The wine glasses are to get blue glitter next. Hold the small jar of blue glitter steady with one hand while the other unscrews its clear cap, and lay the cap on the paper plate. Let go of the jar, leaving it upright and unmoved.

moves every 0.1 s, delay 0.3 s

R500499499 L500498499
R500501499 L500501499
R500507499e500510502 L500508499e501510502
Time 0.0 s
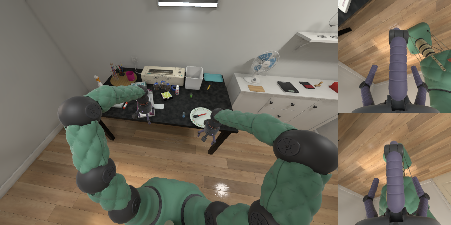C551 R565680342500600500599500485102e577566273 L460666376500600500599500484102e435564302

R500516499e500518503 L500517499e501519503
R500526499e500526504 L500526499e500526503
R500531499e501529505 L500530499e500529504
R500530499e500530503 L500529498e500530503
R500527499e500530502 L500527499e500530502
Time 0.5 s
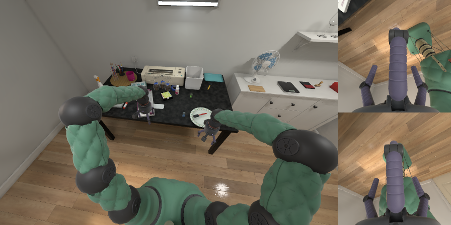C551 R565681342500600500599500485102e577566274 L460667376500600500599500484102e435565303

R500526499e500529501 L500526499e500530501
R500524499e500529500 L500524499e501529500
R500518499e499524499 L500518499e500525499
hold
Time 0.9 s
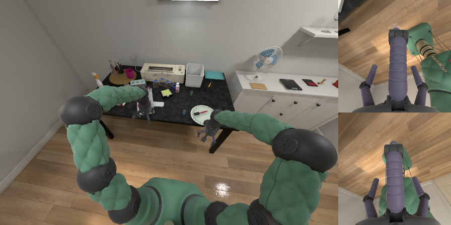C551 R565682342500600500599500485102e577566274 L460668376500600500599500484102e435565303

hold
hold
hold
hold
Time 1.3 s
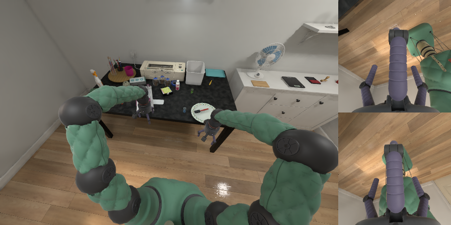C551 R565680342500600500599500485102e577566273 L460667376500600500599500484102e435564302

R498499504501502500460 L503501499500502502460
R496498510501505499460 L506503500500504505460
R493497522503511498460 L514508502501508509460
R489496534504516498500 L521512504502512513500
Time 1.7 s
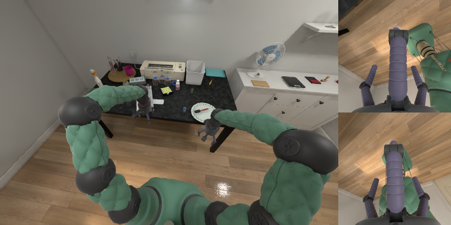C551 R565680342500600500599500485102e577566273 L460666376500600500599500484102e435564302

R486493545506521498460 L528516506503517518500
R483490552508525498467 L533518507504520521460
R482487555510528498500 L536518508506522523500
R482485556510529499500 L538518508507522523500
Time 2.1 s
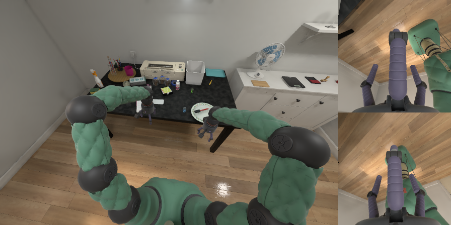C551 R564679348502600502597499474076e575567277 L464669377492600501597508477091e439566305

R482485555511529500500 L539517509509523522500
R482485555512529501500 L540517509510523522500
R482485555512529502500 L542517511511524521500
R482486554512529503500 L543518512512525521500
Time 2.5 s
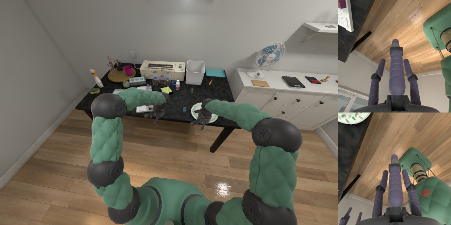C551 R558676366506599510585500447043e570571286 L475675379469594511584533456052e452570312

R482487554512529504500 L545518514514525520500
R482489554513530504500 L547519515515526518500
R482491554513530505500 L550520516517527517500
R483495553513530506500 L553521519518528515500
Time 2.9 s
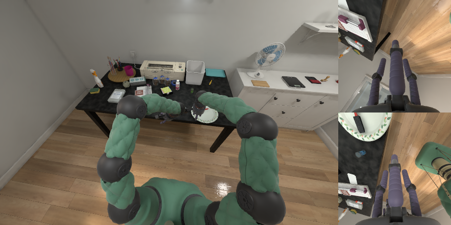C551 R552672385509598519562509422043e564575295 L488682383452582532558557442051e469576316

R483499552513529507500 L555522522519528513500
R483504551512529507500 L557523525520528510500
R484511549512529507500 L556525529521528507500
R485519546511529508500 L556527534522527503500
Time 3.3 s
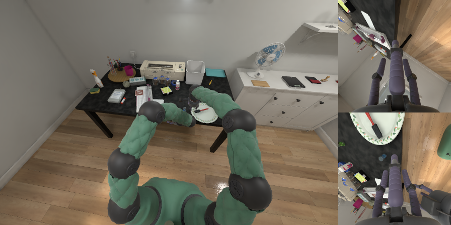C551 R547669403513595529532523408043e558583305 L505688388451563560527576441051e484586318

R486527542511529508500 L552528539523525500500
R488533536509529508500 L546528543523523497500
R490535527508526507500 L535525542521519495500
R493533519506522506500 L525520538519515495500
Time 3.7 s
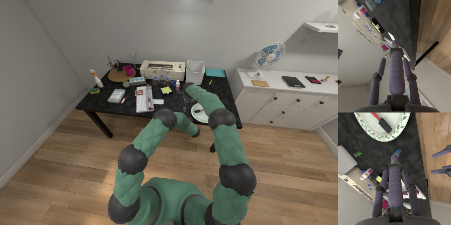C551 R542673420516592536497536407043e550595315 L524697398469542585502590456051e495602321

R496525511505516505500 L514514529514510496500
R498517506503511503500 L506508519510506497500
L501503511
hold
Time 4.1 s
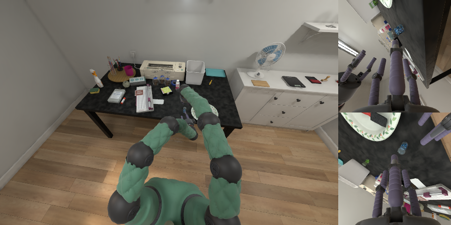C551 R538684430520590538466543416043e544610323 L538706411490521597499598479051e499622326

R500500499501501500500
L499498500
hold
hold
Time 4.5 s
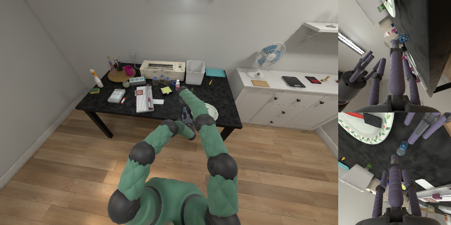C551 R538689432521590538457544421043e542615324 L540709416496513599500599487051e498630328

hold
R499498498
R499497497 L499497499
hold
L499497499
hold
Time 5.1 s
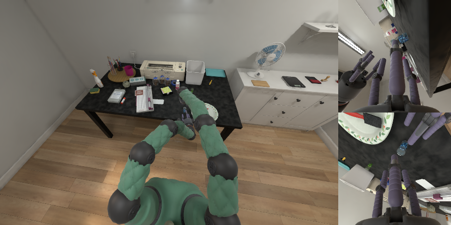C551 R538689432521590539457544421043e542615324 L540709417496512599500599488051e498630329

hold
L499499505
L499500512
L499502521501501500500
R500499499 L499503527
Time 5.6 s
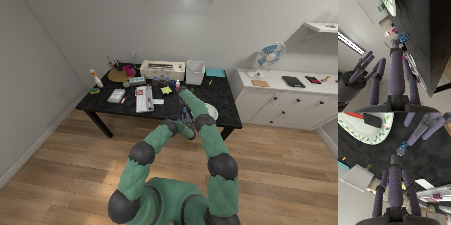C551 R538689432521590539457544421043e542614324 L539708417496512599500599488051e498630329

R501504501 L499504529
R502510505 L499503527
R504520509 L499502523
R505526511 L499501520
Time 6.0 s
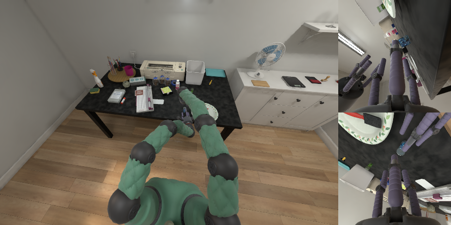C551 R538689432521590539457544421043e542614324 L539709424496512599500599488051e497633330

R506528511 L499499515500500499500
R505527509 L499499510500499499470
R503523507 L499499505500500500500
R502520504 L499499501
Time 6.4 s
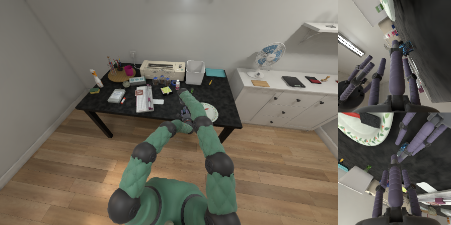C551 R539696435521590538457544421043e542621327 L539711432497512599500599488051e497639332

R502515502 L499498500500501500500
R502509501500500500481
R501504499500499500500
R500501499
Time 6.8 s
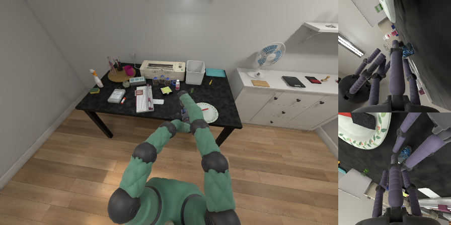C551 R540704438521590538457544421043e540631329 L539711434497512599500599488048e497640332

hold
hold
hold
L500498498
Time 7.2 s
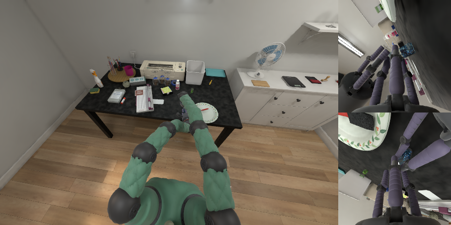C551 R541706439521590538457543421032e540634330 L539711434497512599501599488029e496640332

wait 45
R499498498501499500489 L500498498500500500489
R499498498501496500500
R499498498501491500500
R498498499500482500500
R497498499500473500500
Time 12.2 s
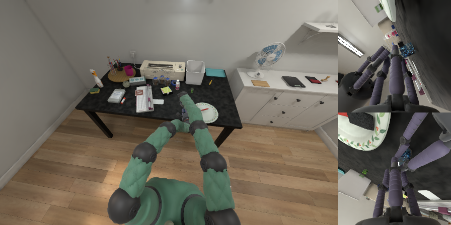C551 R541706439521590538458544420031e540634330 L539711434497512599501599488029e496640332

R496498499500465500500
R495498499500461500500
R495498498500459500500
R495498498500459500500
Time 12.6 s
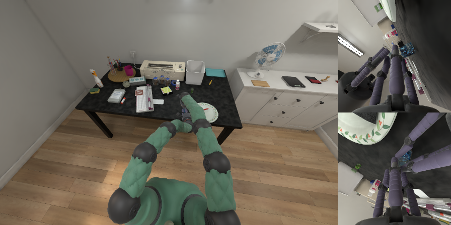C551 R540706439512590542475544413030e543630329 L539711434496512599501599488029e497640332

R495498497500460500500
R495498497500462500500
R496498497501469500500
R497498497501477500512
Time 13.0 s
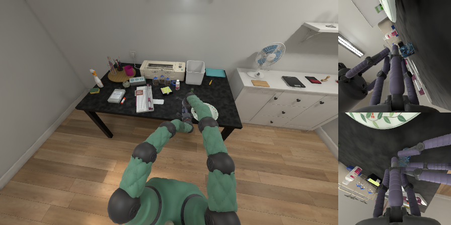C551 R538706439492590543516543411030e550626329 L539711434497512599501599488029e496640332

R498498497501486500500
R499498498500492500500
R499498498500497500500
R500498498500502500500
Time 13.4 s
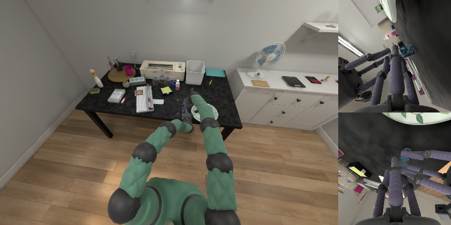C551 R537706438478590538545544422030e553629330 L539711434497512599501599488029e496640332

R501498499500513500500
R502498499500526500500
R503498499500536499500
R504498499500542499500
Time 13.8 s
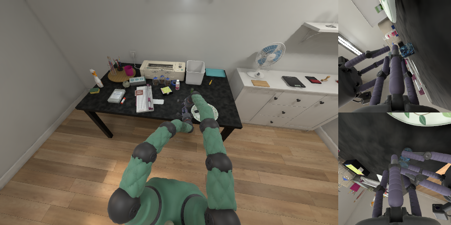C551 R537706438477590537546544423042e553631330 L539711434497512599501599488029e496640332

R504498499501546500500e479506498
R505498499501549500500e475515499
R505497498501549500500e471526502
R504497498501541499500e472530504
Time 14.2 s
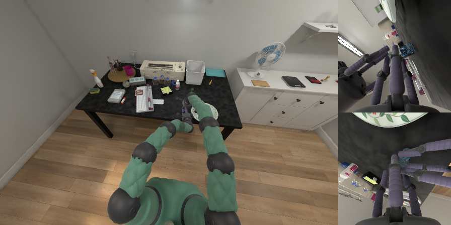C551 R539706439494590543513543411042e551626329 L539711434497512599501599488029e496640332

R503497497500531499478e477529504
R502498497500519499500
R502498497500510499500
hold
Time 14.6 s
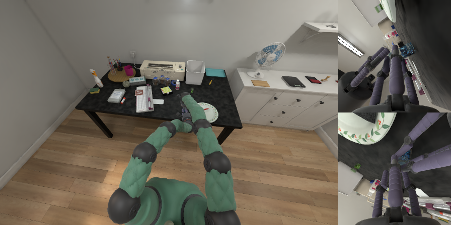C551 R540706439515590541467544416042e543630329 L539711434497512599501599488029e496640332

hold
hold
R499498498500498500500
R498498498500489500500
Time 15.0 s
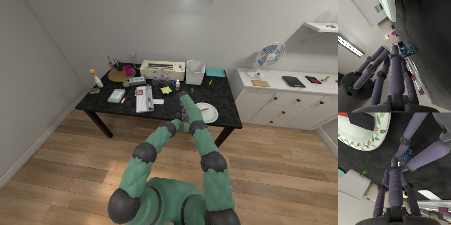C551 R541706439521590538458544421031e540635329 L539711434497512599501599488029e496640332

R497498499500479500500
R496497499500468501500
R495497499500460501500
R494498498500455500500
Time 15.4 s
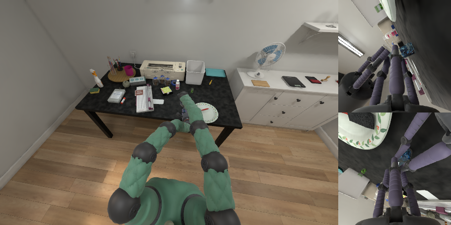C551 R541706439519590539463544418030e540634329 L539711434497512599501599488029e496640332

R494498498501454500500
R494497497501455500500
R495498497500458500500
R496498497500466500500
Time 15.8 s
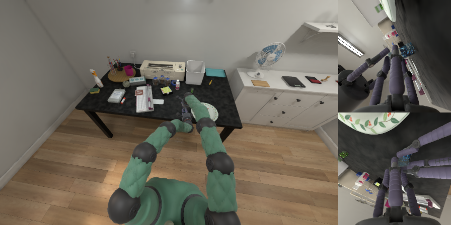C551 R539706439499590543502543410030e548627328 L539711434497512599501599488029e496640332

R496498497501475500512
R497497497501485500500
hold
R499498498
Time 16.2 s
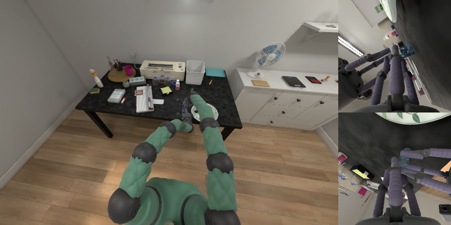C551 R537706439480590539541543420030e553629329 L539711434497512599501599488029e496640332

R501498498500503500500
R502499499500514500500
R503498499500527500500
R503498499500538499500
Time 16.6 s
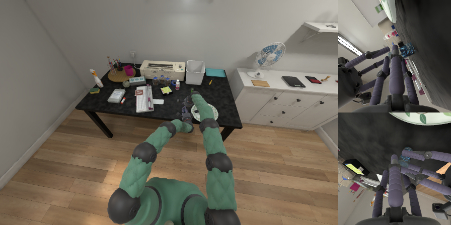C551 R537706438476590537548544424042e553631330 L539711434497512599501599488029e496640332

R504498499500544499500e482499496
R504497499501547500500
R505497499501550500500
R505497498501548499500
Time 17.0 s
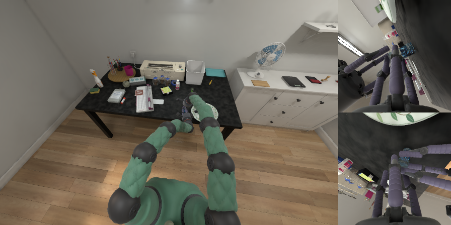C551 R538706439489590542522543413042e552627329 L539711434497512599501599488029e496640332

R504498498500540499500
R503498497500529499478
R502498497500517499500
hold
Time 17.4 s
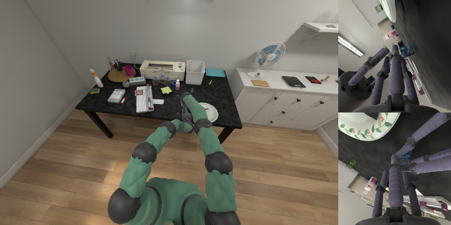C551 R540706439512590542474543414042e545629328 L539711434497512599501599488029e496640332

hold
R500498497501501500500
hold
hold
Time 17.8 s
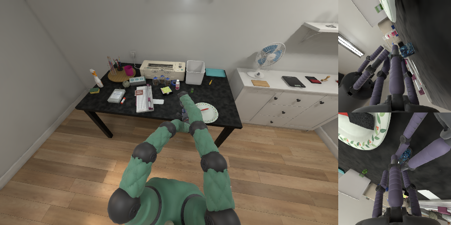C551 R541706439521590538458544420042e540635329 L539711434497512599501599488029e496640332

R500498498500500500500
hold
hold
hold
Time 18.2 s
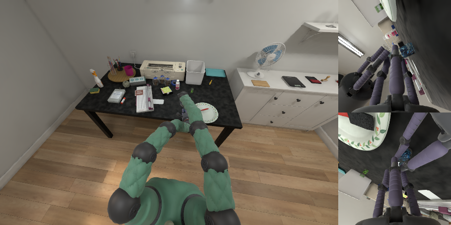C551 R541706438521590539457544421031e540635329 L539711434497512599501599488029e496640332

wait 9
R498498499500490500500
R497498499500480500500
R496497499500468500500
R495497499500460500500
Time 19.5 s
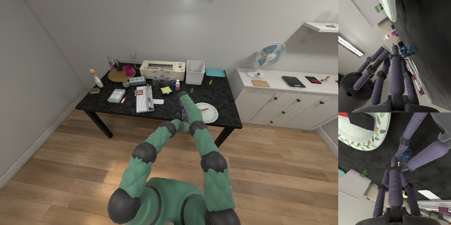C551 R541706438521590538457544421031e540635329 L539711434497512599501599488029e496640332

R495497498500456501500
R494498498500454501500
R494498498501455500500
R494498497501457500500
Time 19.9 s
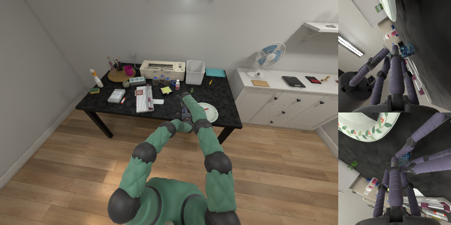C551 R540706439509590543483544412031e545629328 L539711434497512599501599488029e496640332

R495498497501465500500
R496497497501474500511
R498498498501484500500
R498498498
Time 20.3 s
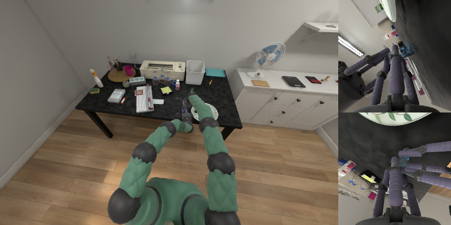C551 R538706439486590541528544415031e552627329 L539711434497512599501599488029e496640332

R499498498
R499498498500502499500
R501498499500513499500
R503498499500526499500
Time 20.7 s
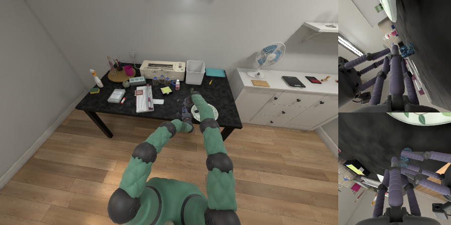C551 R537706438476590537547544424031e553631330 L539711434497512599501599488029e496640332

R504498499500537500500e489493495
R505498499500543500500
R505497499501547500500
R505497499501550500500
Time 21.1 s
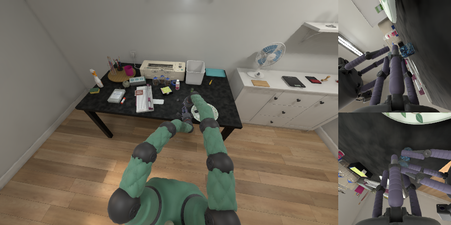C551 R537706439481590539538544419042e553629329 L539711434497512599501599488029e496640332

R505497498501549499500
R504498498500541499500
R503498497500530499478
R502498497500518499500
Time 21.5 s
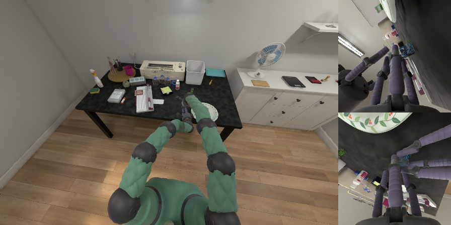C551 R539706439503590543493543410042e547628328 L539711434497512599501599488029e496640332

R501498497
hold
R500499497500501500500
hold
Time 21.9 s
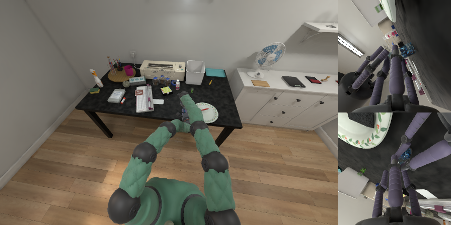C551 R541706439519590539460543419042e540635329 L539711434497512599501599488029e496640332

R499498498501498500500
R498498498501489500500
R497498499500478500500
R496498499500466501500
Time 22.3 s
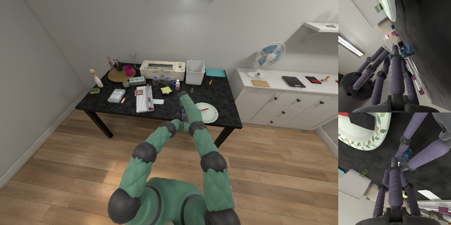C551 R541706439521590538458544421030e539636329 L539711434497512599501599488029e496640332

R495498499500459501500
R494498498500455500500
R494498497500454500500
R494498497500455500500
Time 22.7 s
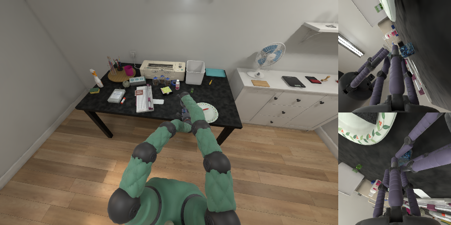C551 R540706439513590542475544414030e543631328 L539711434497512599501599488029e496640332

R495498497500458500500
R496498497501467500500
R497498497501476500512
R498498497501486500500 L499498499
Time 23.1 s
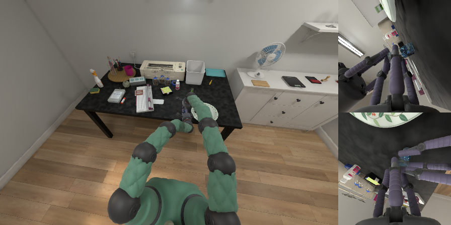C551 R538705439490590542520543412030e551627328 L539711434497512599501599488029e496640332

hold
R499498498
R500498498500504499500
R501498499500516499500
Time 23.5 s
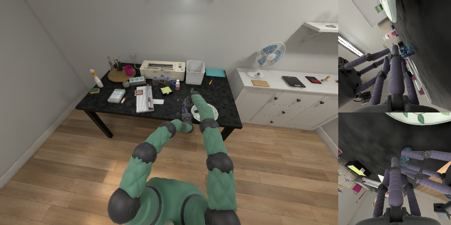C551 R537705438478590538545544422030e553631330 L539711434497512599501599488029e496640332

R502498500500528500500
R504497499500538500500e488494495
R505497499500544500500e482503495
R505497499500548500500
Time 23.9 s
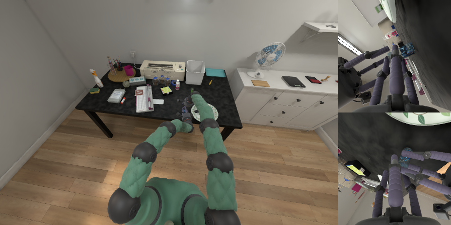C551 R537706438479590538544544421042e553630329 L539711434497512599501599488029e496640332

R505498499501551499500
R505498498501548499500
R504498497501539499500
R503497497501527499478e481522506
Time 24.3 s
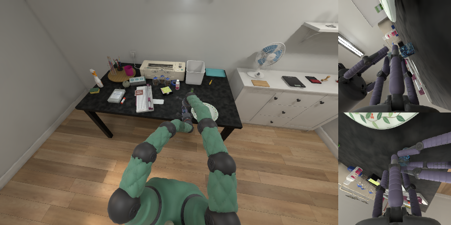C551 R539705439498590543503543410042e549628328 L539711434497512599501599488029e496640332

R502497497500516499500
hold
R500499497500503500500
hold
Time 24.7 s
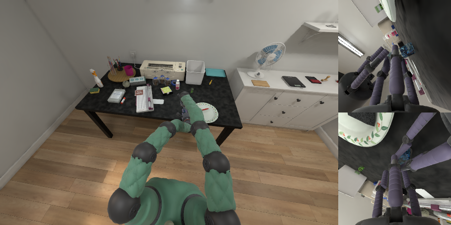C551 R541705439518590540463544418042e541634328 L539711434497512599501599488029e496640332

hold
R499498498500495500500
R498498499500486500500
R497498499500475500500
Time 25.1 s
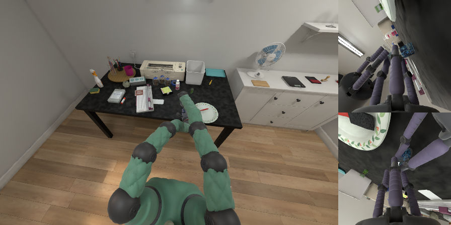C551 R541706439521590538457544421032e539636329 L539711434497512599501599488029e496640332

R496498499500465500500
R495498498500458500500
R494498498500455500500
R494498498500454500500
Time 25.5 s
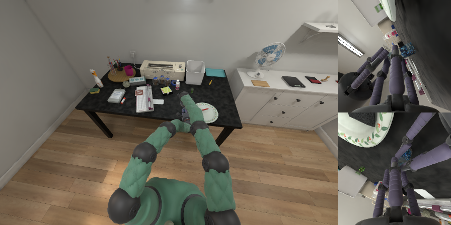C551 R540706439516590541468544416031e542633328 L539711434497512599501599488029e496640332

R495498497501455500500
R495498497501460501500
R496498497501469501500
R497498497500479500500
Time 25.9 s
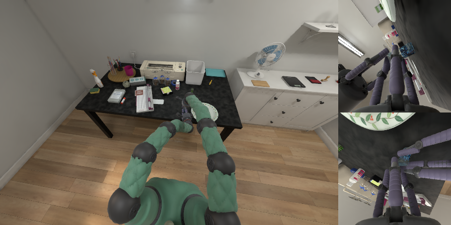C551 R538706439495590543511543410031e549627328 L539711434497512599501599488029e496640332

R498498498500488500500
L499498499500500500510
hold
hold
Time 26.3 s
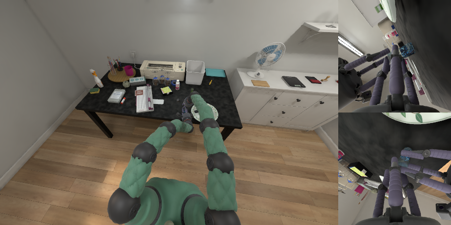C551 R537706438478590538544544422031e553630329 L539711434497512599501599488029e496640332

hold
R500498497
hold
R500496497 L499496499
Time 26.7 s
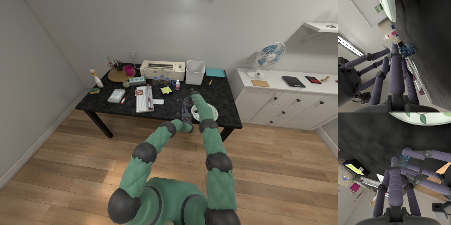C551 R537705439476590537548544424031e553632330 L539711434497512599501599488038e496640332

R500493498500501500500 L499493499
R499491498500502500500 L500490499
R499491498500503500500 L500490499
R499493498500504500500 L500492499
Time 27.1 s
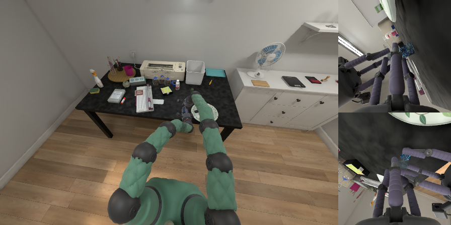C551 R537705438476590537548544424031e553632330 L539711434497512599501599488039e496640332

R500496498 L499494499500499500500
R500497498501503499500 L499496499500499500487
L499497499500500500500
R500498498501502500500
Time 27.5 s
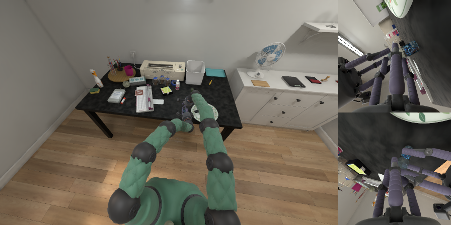C551 R537703439477590537545544422031e553630330 L539709434497512599501599488039e496638332

R500499497500501500500
R500498498
hold
hold
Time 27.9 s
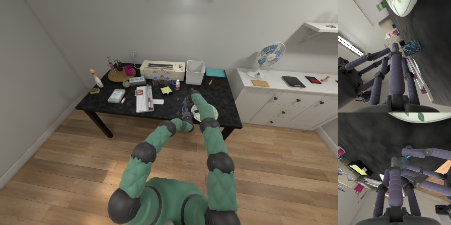C551 R537703439479590539543544421031e553628329 L539708434496512599501599488039e496637332

hold
hold
hold
hold
hold
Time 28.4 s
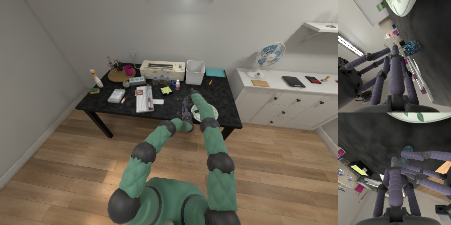C551 R537703439479590539543544421031e553628329 L539708434497512599501599488028e496637332

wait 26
R499498502503500502500
R499497508507500504500
R500495513511500506500
R501493517514500507500
R500490517513500507500
R500487515511500506500
R500480510508500504500
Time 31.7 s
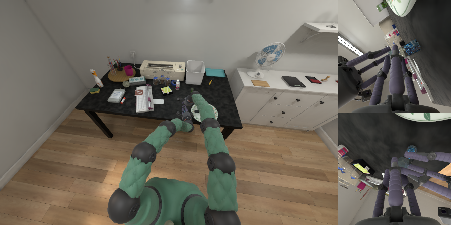C551 R537703441476587544541550424031e554628329 L539708434497512599501599488028e496637332

R502474504504500502500
R509468497500500500500
R519467489497500499500
R536475480495500497500
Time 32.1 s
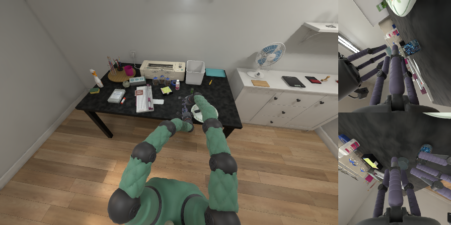C551 R537699447470578555538562431031e557628328 L539708434497512599501599488028e496637332

R550487471493500497500
R559501466493500496500
R562512465492500496500
R562520465492500496500
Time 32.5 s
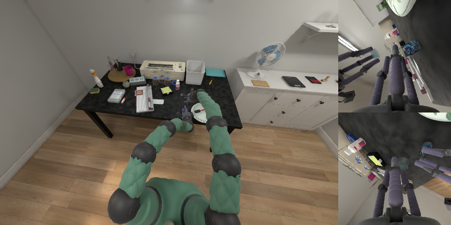C551 R541691446471579554538562431031e560620326 L539708434497512599501599488028e496637332

R560525466492500495500
R557531468493500496500
R551535471493500496500
R539539477495500497500
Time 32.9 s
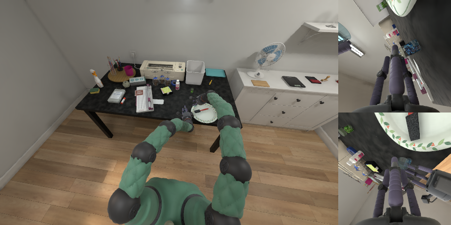C551 R560691435474584548540555426031e571614321 L539708434497512599500599488028e496637332

R525538485496500498500
R514533491498500498500
R507526495
R503519496
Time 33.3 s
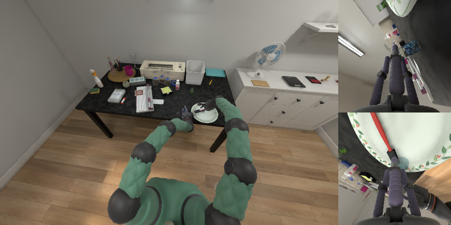C551 R580704424478589540542546422031e580617319 L539708434497512599500599488028e496637332

R501513497
hold
R499502499
hold
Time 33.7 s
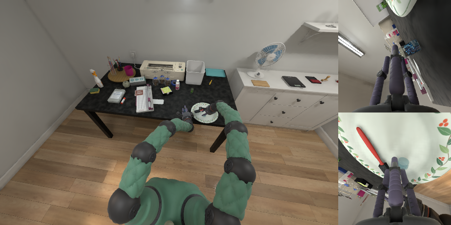C551 R585715422479590539543544421031e581623320 L539708434497512599500599488028e496637332

hold
hold
hold
hold
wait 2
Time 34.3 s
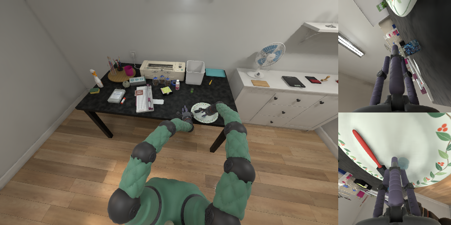C551 R585717422479590539543544421031e582625320 L539708434497512599500599488028e496637332

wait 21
R499499499500500500516
hold
hold
hold
hold
hold
L499498499500500500530
R499494499
R499488499
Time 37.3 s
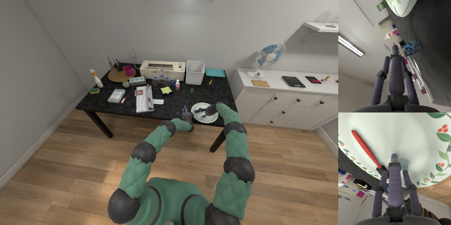C551 R585717422479590538543544421047e582625320 L539708434497512599500599488028e496637332

R500477497
R500465496
R501456494
R502452492
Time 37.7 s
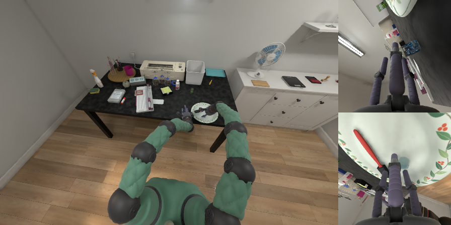C551 R585715422479590539543544421047e582624320 L539708434496512599500599488049e496637332

R503457492 L499498496
R502466493 L499497490
R501479495 L500495480
R500488497 L501492469
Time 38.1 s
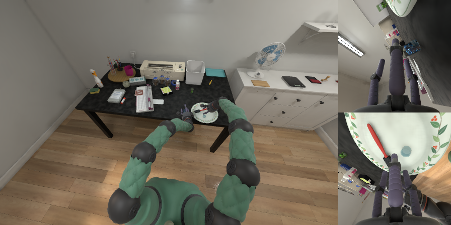C551 R586702420479590539543544421047e582615317 L539708434496512599500599488058e496637332

L501489461e504475495
L501486458
L500487462
L500489470
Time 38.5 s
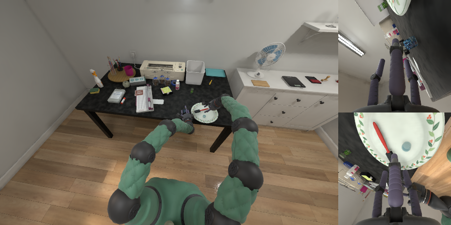C551 R586695419479590539543544421047e583609315 L539707427497512599500599488058e496634331

L499492481
L499494491501500500500
hold
hold
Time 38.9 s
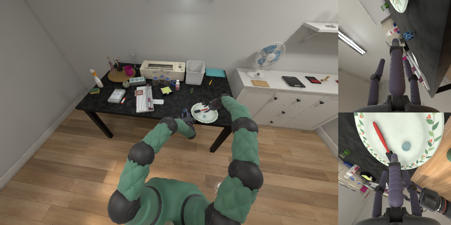C551 R586695419479590539543544421047e583609315 L539704417497513599500599487058e497625329

hold
L499498499
hold
R498497499
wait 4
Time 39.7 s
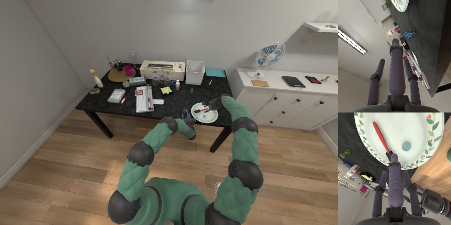C551 R586695419479590539543544421047e583609315 L539703414497512599500599488058e497624328

hold
hold
hold
hold
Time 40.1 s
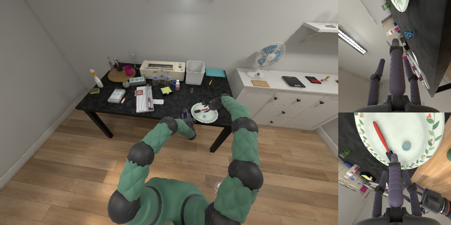C551 R586695419479590539543544421047e583609315 L540703414497512599500599488058e497624328

hold
hold
hold
hold
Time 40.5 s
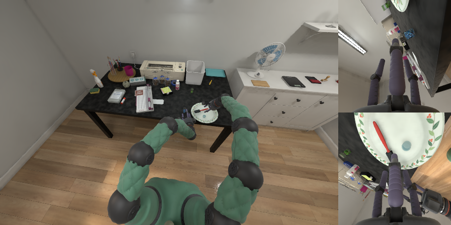C551 R586695419479590539543544421047e583609315 L540703414497512599500599488058e497624328

done
